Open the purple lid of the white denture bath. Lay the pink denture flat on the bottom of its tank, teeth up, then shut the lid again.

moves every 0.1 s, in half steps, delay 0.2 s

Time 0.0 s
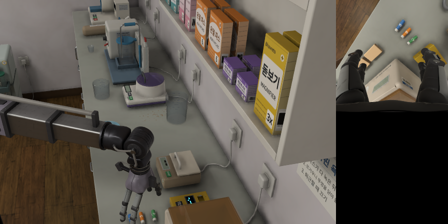C534 R483734463500600500551500586126t518426647i518574647m482574647r482426647e459672470

hold
R497500511t500506500i500494500m500494500r500506500
R494500527500498500500t500512500i500489500m500489500r500511500
R491500549499494498500t500511500i500489500m500489500r500511500
R489500569499492498500t500509499i500490499m500490499r500510499
R484500585499490498500t500506500i500489500m500489500r500511500
R481500597499490498500t500505500i500489500m500489500r500511500
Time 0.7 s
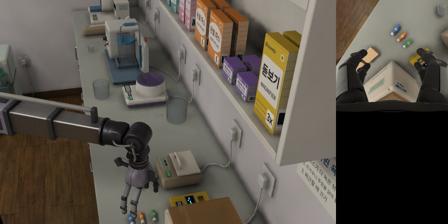C534 R482734471501600500549500587108t518438647i518562647m482562647r482438647e458672475

R481500603501490497500t500505500i500488500m500488500r500512500
R480500607502488499500t500507500i500489500m500489500r500511500
R480500607502488499500t500508500i500489500m500489500r500511500
R480500607501488497500t500508500i500488500m500488500r500512500
R480500607499488498500t500508500i500488500m500488500r500512500
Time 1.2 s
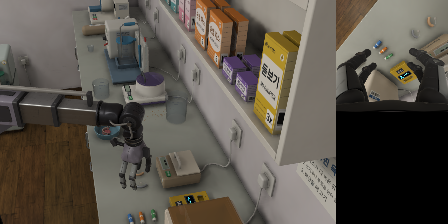C534 R477734498502600500540500592082t518448647i518545647m482545647r482455647e451672499

R479500608499488498500t500509500i500488500m500488500r500512500
R479500610501488497500t500509500i500488500m500488500r500512500
R480500607501490497500t500511500i500488500m500488500r500512500
R480500607501488497500t500512500i500487500m500487500r500513500
R479500608501488497500t500512500i500494500m500494500r500506500
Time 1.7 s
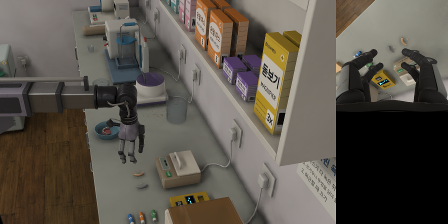C534 R471733528504600499529499596051t518461647i518528647m482528647r482472647e444672524

R479500608501488497500t500512500i500494500m500494500r500506500
R480500607502488499500t500513500i500496500m500496500r500504500
R481500609502488499500t500503499i500492498m500492498r500508498
R480500607499490498500t500511495i500481492m500481492r500519492
R479500610499488498500t500502499i500498499m500498499r500502499
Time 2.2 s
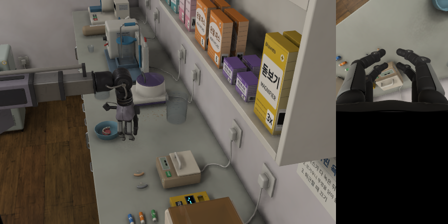C534 R465733558506600500518499598020t518481647i518517647m482517647r482483647e438672549

R481500609501488497500t500509498i500492497m500492497r500508497
R481500609501488497500t500496503i500510504m500509504r500491504
R479500608502488499500t500498501i500504501m500503501r500497501
R480500607502488499500t500497502i500508503m500508503r500492503
R481500609501488497500
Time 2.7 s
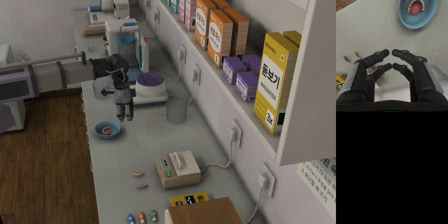C534 R460733588509600500507499600009t518485645i518510645m482510645r482490645e432672575

R479500608501488497500
R480500606501488497500
R481500609499488498500i500501500
R480500607500488500500
R479500610502488499500
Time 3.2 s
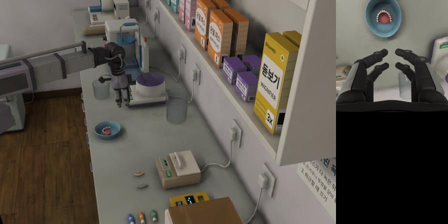C534 R454733618511599501496499600015t518484647i518515647m482516647r482484647e427672600

R479500608501490497500
R480500607501490497500
R480500607501488497500
R480500607499488498500
R480500607500488500500
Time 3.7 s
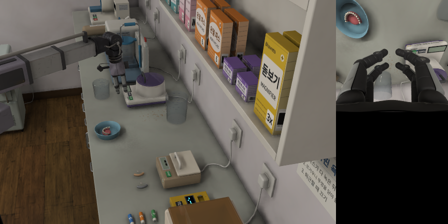C534 R448733651512599502484500599016t518484647i518516646m482516647r482484647e422672632

R482500599502488499500
R485500583501490497500
R488500559
R492500540500496500500
R495500525
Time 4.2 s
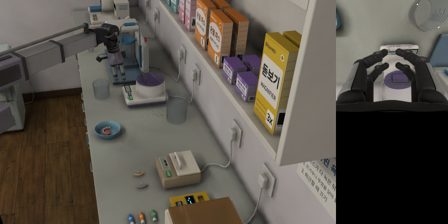C534 R443733674514599503475500597016t518484647i518516646m482516647r482484647e419672651

R498500513
R499500504
hold
R500500500
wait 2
R500502500
R500510500e499512498
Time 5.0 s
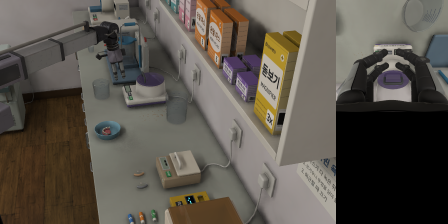C534 R442733679513599503474500597016t518484647i518516646m482516647r482484647e419672657

R500524500e499524498
R500532500e499532498
R500528500e499528498
hold
R500502500
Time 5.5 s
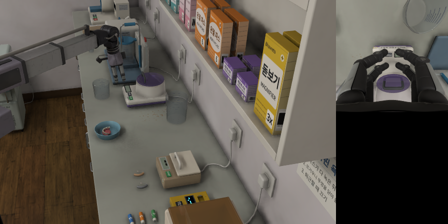C534 R442738679513599504474500597016t518484647i518516646m482516647r482484647e419676657

hold
hold
R503500501501498497500
R515498506503500491500
R530494509505502482500
R544488513506502473500
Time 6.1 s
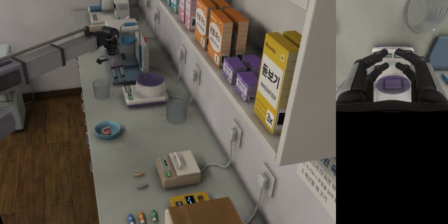C534 R443739679514599504473500596016t518484647i518516646m482516647r482484647e419678657

R554480516508502468500
R557474519510502465500
R559472519508502468500
R560480516506502479500
R559492514
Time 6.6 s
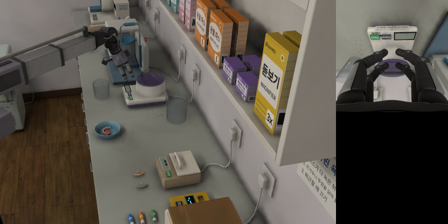C534 R456735683538592510475500597016t518484647i518516646m482516647r482484647e417678658

R549508514499500509500
R537520511494500521500
R532522506492500526500
R525518506493500523500
R518506505499500509500
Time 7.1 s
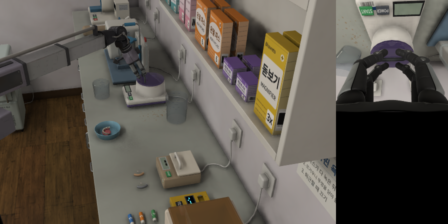C534 R470734687540591510476500597016t518484647i518516646m482516647r482484647e429678662

R511492503503500491500
R506480500506500475500
R506470500508500466500
R511464503509500463500
R516460503510500465500
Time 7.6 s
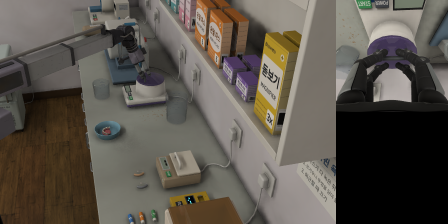C534 R474734688539592510476500597016t519484647i518516646m482516647r482484647e434678664

R520460504508500468500
R523462505507500470500
R519468506505500477500
R512472504505500482500
R493468498506500479500
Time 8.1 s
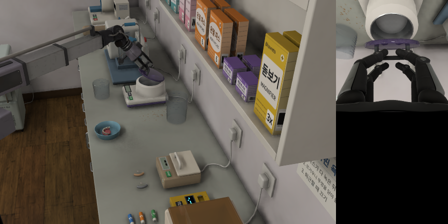C534 R479724689565574516476500597016t519484647i518516646m482516647r482484647e424678660

R472460490505500475500
R449458487505500475500
R437466487506500479500
R434494484501500497500
R438528484497500516500
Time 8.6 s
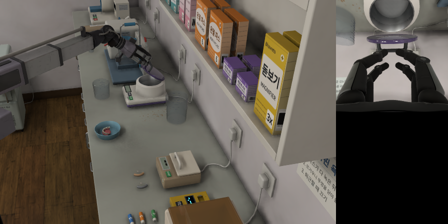C534 R475714689579559519476500597016t518484647i518516646m482516647r482484647e412678657

R449548487493500530500
R459556490490500535500
R473554494491500537500
R489550497491500537500
R511542503492500534500
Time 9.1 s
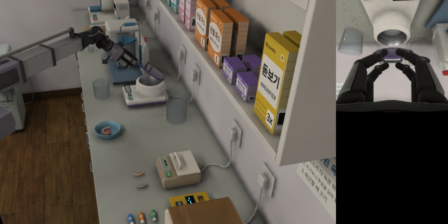C534 R460721685569570517476500597016t518484647i518516646m482516647r482484647e403678654

R532530508494500525500
R546512512497500511500
R555496514501500497500
R555478514505500482500
R554464512507500470500
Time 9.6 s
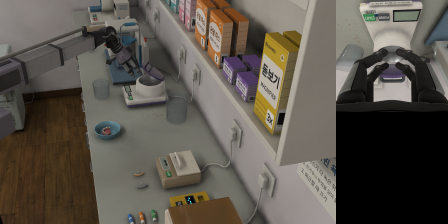C534 R464731686551585512476500597016t518484647i518516646m482516647r482484647e417678658

R554462512507500470500
R557466513506500475500
R559472514505500482500
R562478516504500486500
R557486515501500491500
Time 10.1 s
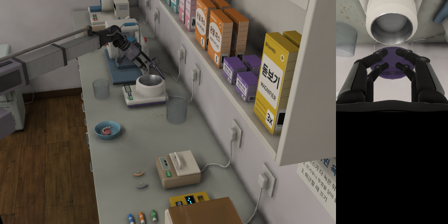C534 R479722689567572517476500597016t518484647i518516646m482516647r482484647e422678660

R548492512501500496500
R530496507
R518498505
Rm500501500
hold
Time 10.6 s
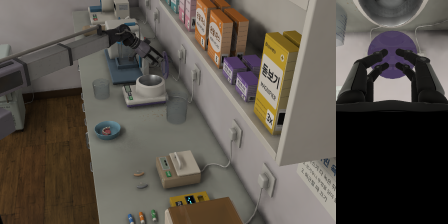C534 R493719693573566518476500597016t518484647i518516646m482516647r482484647e432678663

hold
R484504495499500503500t500495500i500505500m500506500r500494500
R467510490498500507500t500491500i500509500m500509500r500491500
R451516478497498511500
R443520466496496514500
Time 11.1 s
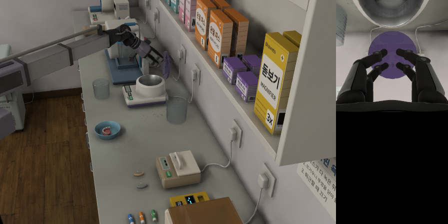C534 R490720692571568518476500597024t518480647i518520646m482520647r482480647e430678662

R440524450492492515500
R439528436490488520500
R443530424488486521500
R445530417488486523500
R446528412488484523500
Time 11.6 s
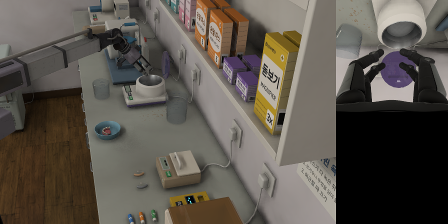C534 R476726679560578518469503595034t518475647i518525646m482525647r482475647e423678652

R447526410487482523500
R447526408487482523500
R447524408487482523500
R449522409486482521500
R449518409487482523500
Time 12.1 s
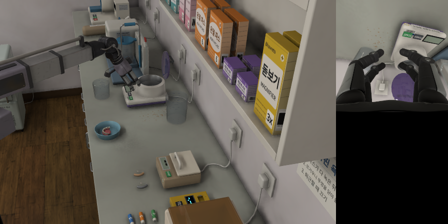C534 R460734654539591516453505588034t518475647i518525646m482525647r482475647e418678630

R448516405487482523500
R448514405487482523500
R449510407487482523500
R449508409484482522500
R456506422487486519500
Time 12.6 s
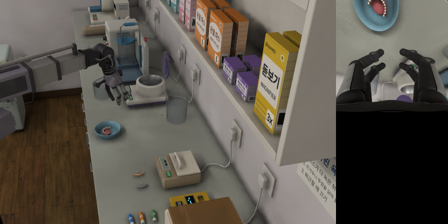C534 R444739626515599508436503577034t518475647i518525646m482525647r482475647e415678605

R465504438490488516500
R475502456494492513500
R484500471494494508500
R491500484
R495500491
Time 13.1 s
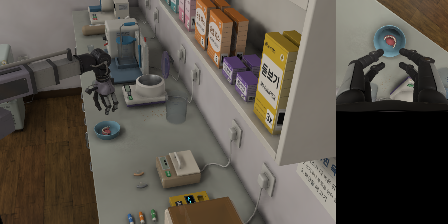C534 R435740611501600501428500570034t518475647i518525646m482525647r482475647e414678596

R499500496498500501500
hold
R500500500
hold
hold
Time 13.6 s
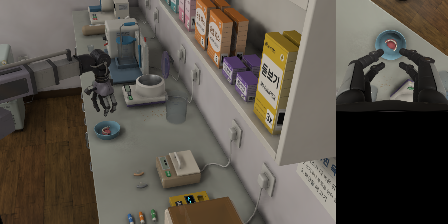C534 R434740609500600500427500569034t518475647i518525646m482525647r482475647e413678595

hold
R500500500501492502500
R500500500501484502500
R500500500500478500500
R500500500500472500500
R499500498500466500500
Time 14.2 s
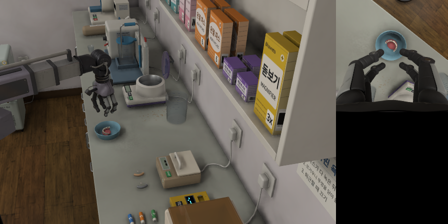C534 R434740609500600500424500565034t518475647i518525646m482525647r482475647e414678594

R499500498500464500500
R497500499500466500500
R497500499500464500500
R499500498500464500500
R499500498500464500500
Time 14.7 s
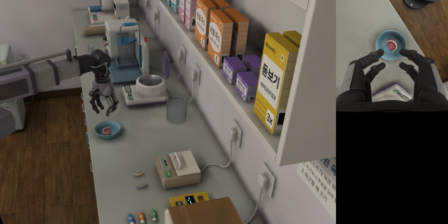C534 R434740609500600500408500538034t518475647i518525646m482525647r482475647e413678594

R499500498500466500500
R499500498500468500500
R500500500500476500500
R500500500500486500500
R500500500500492500500
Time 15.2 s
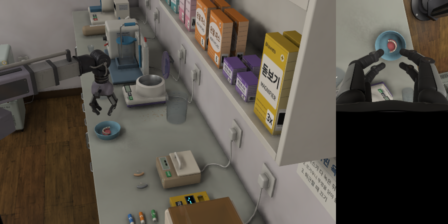C534 R433740608500600500400500506034t518475647i518525646m482525647r482475647e413678594

hold
hold
hold
R500508500e499508498
R500522500e499522498
R500538500e499536498
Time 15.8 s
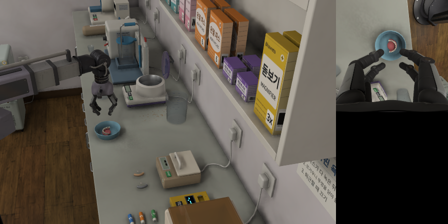C534 R433740608500600500400500499034t518475647i518525646m482525647r482475647e413679594

R500550500e497542499
R500560500e497546499
R500558500e499544498
R500556500e499544498
R500556500e499542498
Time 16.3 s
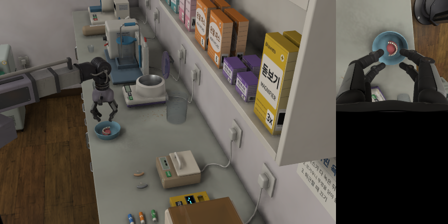C534 R433749608500600500400500499034t518475647i518525646m482525647r482475647e413688594

R500556500e499542498
R500554500e497542499
R500548500e497542499
R500532500e497532499
hold
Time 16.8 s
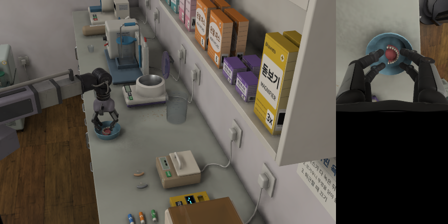C534 R433762608500600500400500499034t518475647i518525646m482525647r482475647e413700594

hold
hold
hold
Rt500502500i500499500m500498500r500502500
Rt500505500i500495500m500495500r500506500
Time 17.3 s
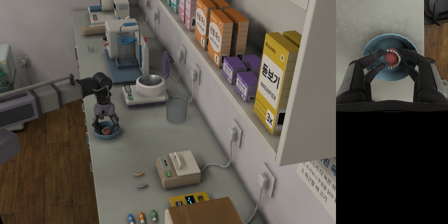C534 R433766608500600500400500499034t518475647i518525646m482525647r482475647e413704594

Rt500505500m500495500
Rt500505500i500495500m500495500r500506500
Rt500505500i500495500m500495500r500506500
Rt500505500i500495500m500495500r500506500
Rt500505500i500495500m500498500r500501500
Rt500501500i500499500r500502499
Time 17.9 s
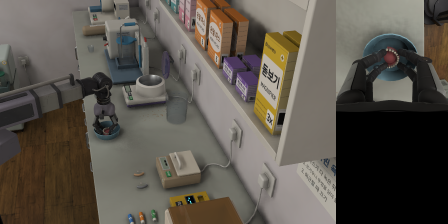C534 R433766608500600500400500499020t518483647i518519647m482519647r482483647e413704594

Rt500504498i500494498m500492497r500508497
Rt500508496i500488495m500486495r500514494
Rt500511495i500484493m500483493r500518493
Rt500510496i500485494
hold
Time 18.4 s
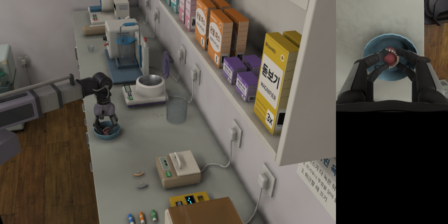C534 R433766608500600500400500499016t518485646i518517646m482518647r482484646e413704594

Rm500484494r500516494
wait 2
R500494500
R500482500e499482498
R500468500e499468498
R500456500e499460498
R500446500e497456499
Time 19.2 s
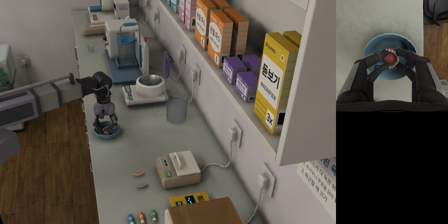C534 R433764608500600500400500499015t518485646i518516646m482517646r482484646e413703594

R500442500e497456499
R500444500e497458499
R500444500e497458499
R500442500e497456499
R500442500e497458499
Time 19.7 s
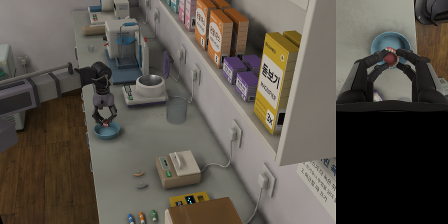C534 R433752608500600500400500499015t518485646i518516646m482517646r482484646e413691594

R500444500e497456499
R500446500e497458499
R500452500e497456499
R500468500e497468499
hold
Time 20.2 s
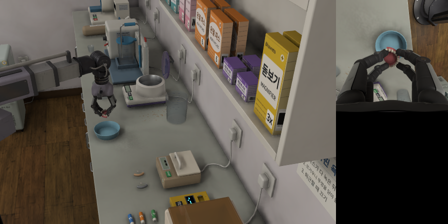C534 R433739608500600500400500499015t518485646i518516646m482517646r482484646e413678594

R500500500
hold
hold
R501498504
R508498516500506500500
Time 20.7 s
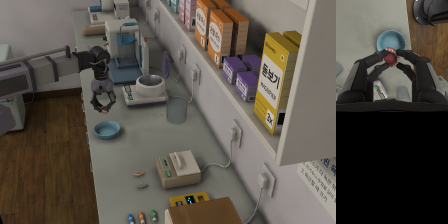C534 R433735608500600500400500499015t518485646i518516646m482517646r482484646e413674594

R518500530500514500500
R529500549500524500500
R538500563500530500500
R545500574502536499500
R550500582502540499500
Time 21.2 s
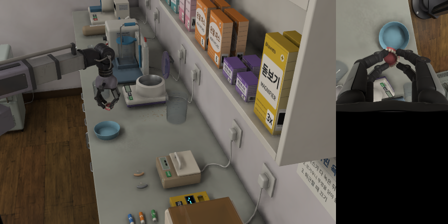C534 R438735617500600500401500512015t518485646i518516646m482517646r482484646e417674600

R553500590500542500500
R553500592500544500500
R554500594500544500500
R553500592500544500500
R556500593502544499500
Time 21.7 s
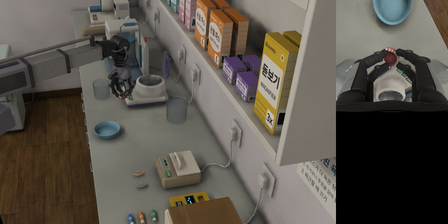C534 R452735640500600500413500549015t518486646i518516646m482517646r482484646e431674622

R556500593502544499500
R556500593500544500500
R556500593500544500500
R554500594502544499500
R550500589502542499500
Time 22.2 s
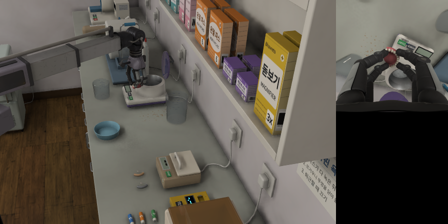C534 R469735669500600500444500583015t518486646i518516646m482517646r482484646e451674652

R543500574500536500500
R537500562500530500500
R526500542500520500500
R515500527502512499500
R507500515502508499500
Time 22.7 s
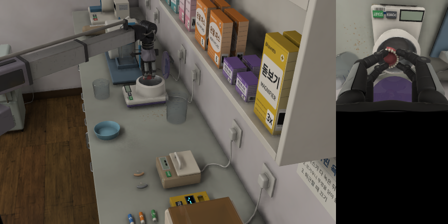C534 R479735687500600500471500596015t518486646i518516646m482517646r482484646e461674668

R504500507
R503500503
R501500502
hold
hold
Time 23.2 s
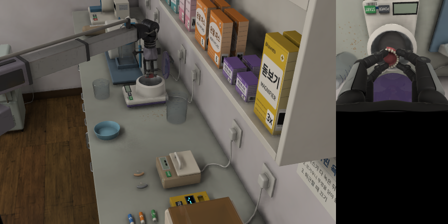C534 R481735690500600500476499597015t518486646i518516646m482517646r482484646e463674672

R500500500500502500500
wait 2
R500502500
R500510500e499510503
R500524500e499526503
R500542500e501536502
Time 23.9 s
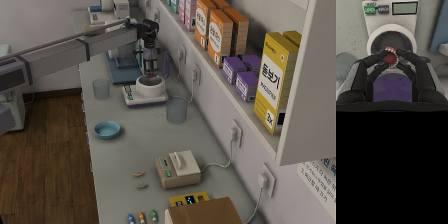C534 R481735690500600501476499597015t518486646i518516646m482517646r482484646e463674672

R500554500e501544502
R500558500e501546502
R500558500e501544502
R500556500e501542502
R500548500e501544502
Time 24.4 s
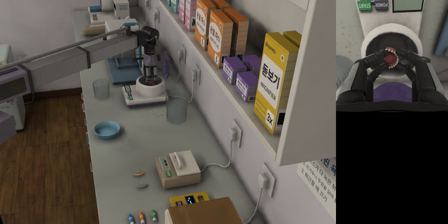C534 R481745690500600500476500597015t518486646i518516646m482517646r482484646e463684672

R500534500e501534502
hold
R500498500
hold
hold
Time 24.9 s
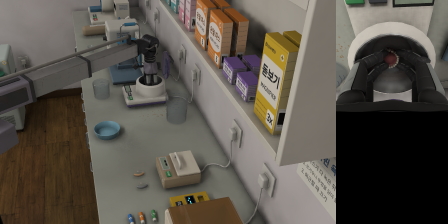C534 R481755690500600501476499597015t518486646i518517646m482517646r482484646e463693672

hold
Rt500504498i500492497m500492497r500508497
Rt500501500i500499500m500499500r500501500
Rt500499500i500501500m500501500r500499500
Rt500499500i500502500m500502500r500499500
Rt500498500r500499500
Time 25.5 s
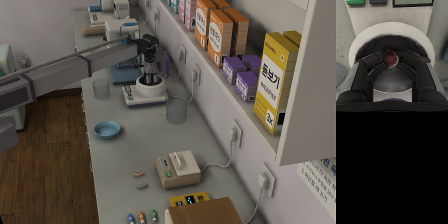C534 R481754690500600501476499597016t518485646i518517646m482518647r482483647e463693672

Ri500501500
hold
Rm500501500
hold
hold
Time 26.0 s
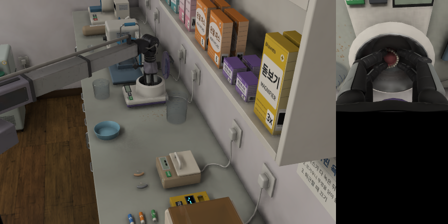C534 R481754690500600500476499597021t518483646i518519646m482520647r482482647e463693672

Rt500500499i500499500
R500496500
R500482500e501482502
R500464500e501466502
R500452500t500499501m500499500r500499500e501456502
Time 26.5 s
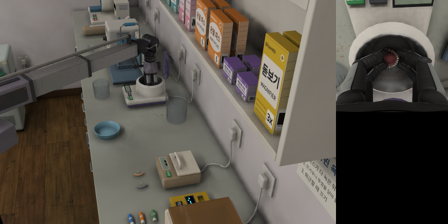C534 R481754690500600500476500597020t518483646i518519646m482520647r482482647e463693672

R500448500t500498501i500501500e501456502
R500450500e501456502
R500460500e501460502
R500474500e501474502
hold
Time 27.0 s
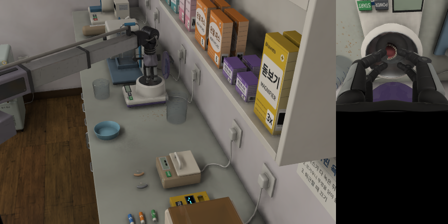C534 R481743690500600500476499597022t518481646i518519646m482520647r482481647e463681672

hold
hold
hold
R502500499501500491500t500503500i500497500m500497500r500503500
R502498499504500480500t500503499i500496499m500496499r500505498
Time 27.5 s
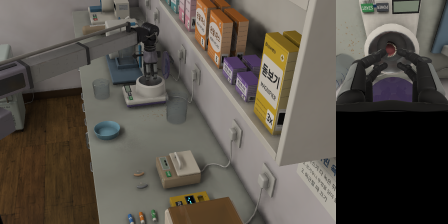C534 R481740690500600500476499597022t518481646i518519646m482520647r482481647e463678672

R502494499505500471500t500506498i500491497m500491497r500510496
R503490501508500466500t500500501i500499500m500499500r500501500
R504484501509500463500t500502500i500496499m500496499r500504499
R504478501508500461500t500499501i500503502m500503502r500496502
R503472501509500463500m500502501
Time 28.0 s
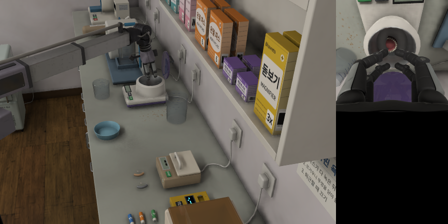C534 R482738690519598505476500597012t518485645i518513645m482513645r482488645e453678669

R505468503509500463500
R511462503509500463500
R514458504509500463500
R516452503510500461500
R518446505510500461500
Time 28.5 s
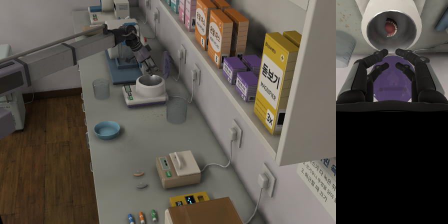C534 R485730691552585512476500597015t518485646i518516647m482516646r482484646e437678665

R518444505508500461500
R518442505509500463500
R521438506509500463500
R525434506508500461500
R537436509508500466500
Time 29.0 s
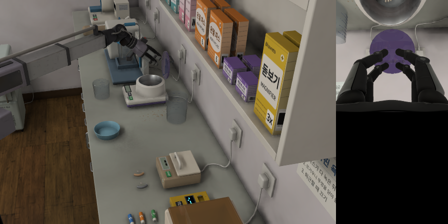C534 R491715692578560519476500597015t518485646i518516647m482516646r482484646e427678661

R548446512507500470500
R561468514
R566492516
R550514511498500507500
R522528503496500514500
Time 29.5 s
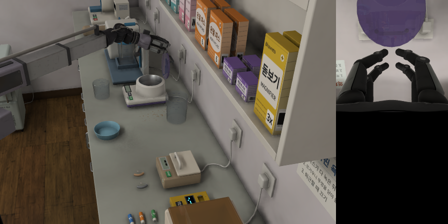C534 R502700695591536522476500597015t518485646i518516647m482516646r482484646e430678663

R491528497497500516500
R468524494498500513500
R448516490499500509500
R434516486498500507500
R436522485499500509500
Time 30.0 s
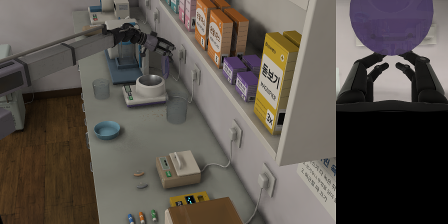C534 R506705696587545521476500597016t518484646i518516647m482516646r482484646e436678664

R441526488499500511500t502499501
R439524486498500513500
R439528486497500518500
R448540488495500523500
R451546486492500528500
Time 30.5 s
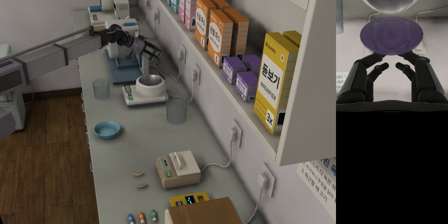C534 R486712691581555520476500597017t519484647i518516647m482516646r482484646e420678659

R459550490492500532500
R468552494492502534500t499500500
R479552494491502537500
R486548496491500537500
R493542498491500537500
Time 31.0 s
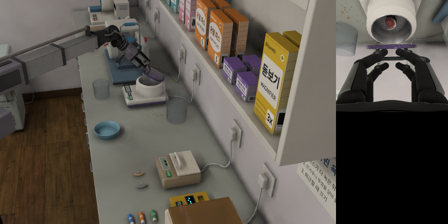C534 R475724689565575516476500597017t519484647i518516647m482516646r482484646e420678659

R497538499491500537500
R500530500493500536500
R503524501492500534500
R504520501492500532500
R505518503492500534500
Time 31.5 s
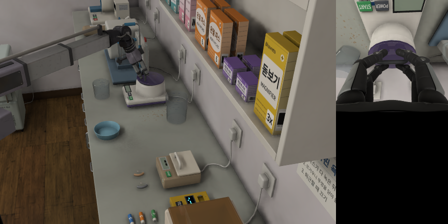C534 R472735688536593509476500597016t518484647i518516647m482516646r482484646e434678664

R504512501493500530500
R504508501495500523500
R503506501496500512500
hold
R498502501500500500500t501499501
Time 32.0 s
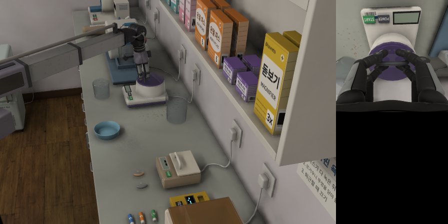C534 R473739688509600502476500597015t518485646i518516646m482516646r482484646e450678668

hold
hold
R496500501503500489500t501495501i500504501m500503500r500497500
R494498500505500482500t501488501i500511501m500509500r500491500
R491494499508500472500t501480500i500519501m500514500r500486500
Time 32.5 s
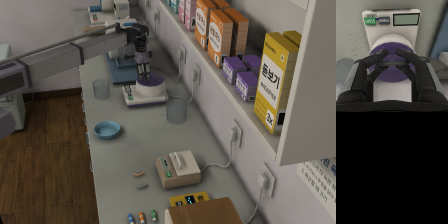C534 R473739688506600501476500597015t518485646i518516646m482516646r482484646e452678669

R491486499509500463500t501472500i500527501m500517500r500483500
R491478497510500459500t500469498i500532499m500518500r500482500
R486472496510500459500t499483500i500523499m500519500r500481500
R479466494510500461500t499489501i500514500m500519500r500481500
R470462493511500463500t499491502i500511501m500519500r500481500
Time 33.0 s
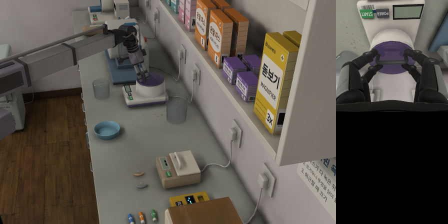C534 R471736688531595507476500597068t519457646i518540647m482534647r482466647e436678664

R450462489510500465500t500489501i500512501m500519500r500481500
R431466483506500473500t500485500i500515500m500518500r500482500
R413476478505500482500t500485499i500515499m500517499r500483499
R401486475503500491500t500490499
R397494475501500496500t500495500i500505500
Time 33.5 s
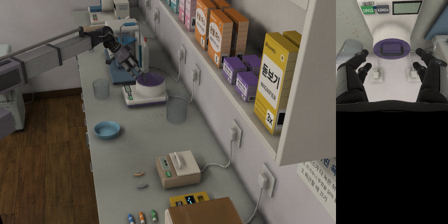C534 R461727685559579515476500597111t518437647i518564647m482563647r482437647e409678656

R395496475499500496500m500501500r500499500
R418496481
R441498486
R470500493
R491500499500500500500
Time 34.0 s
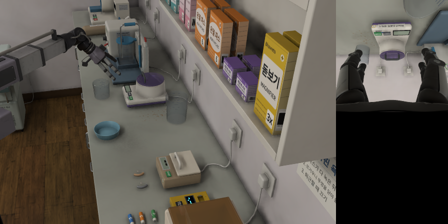C534 R433724678564575516476500597126t518426647i518574647m482574646r482426646e380678647

hold
hold
hold
hold
hold
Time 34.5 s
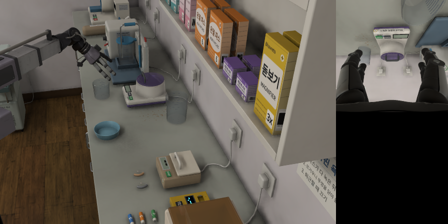C534 R431724678564575516476500597126t518426647i518574647m482574646r482426646e379678646

hold
hold
hold
hold
hold
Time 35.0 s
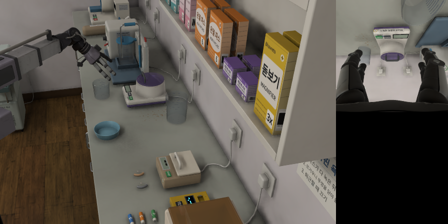C534 R431724678564575516476500597126t518426647i518574647m482574646r482426646e379678646

done
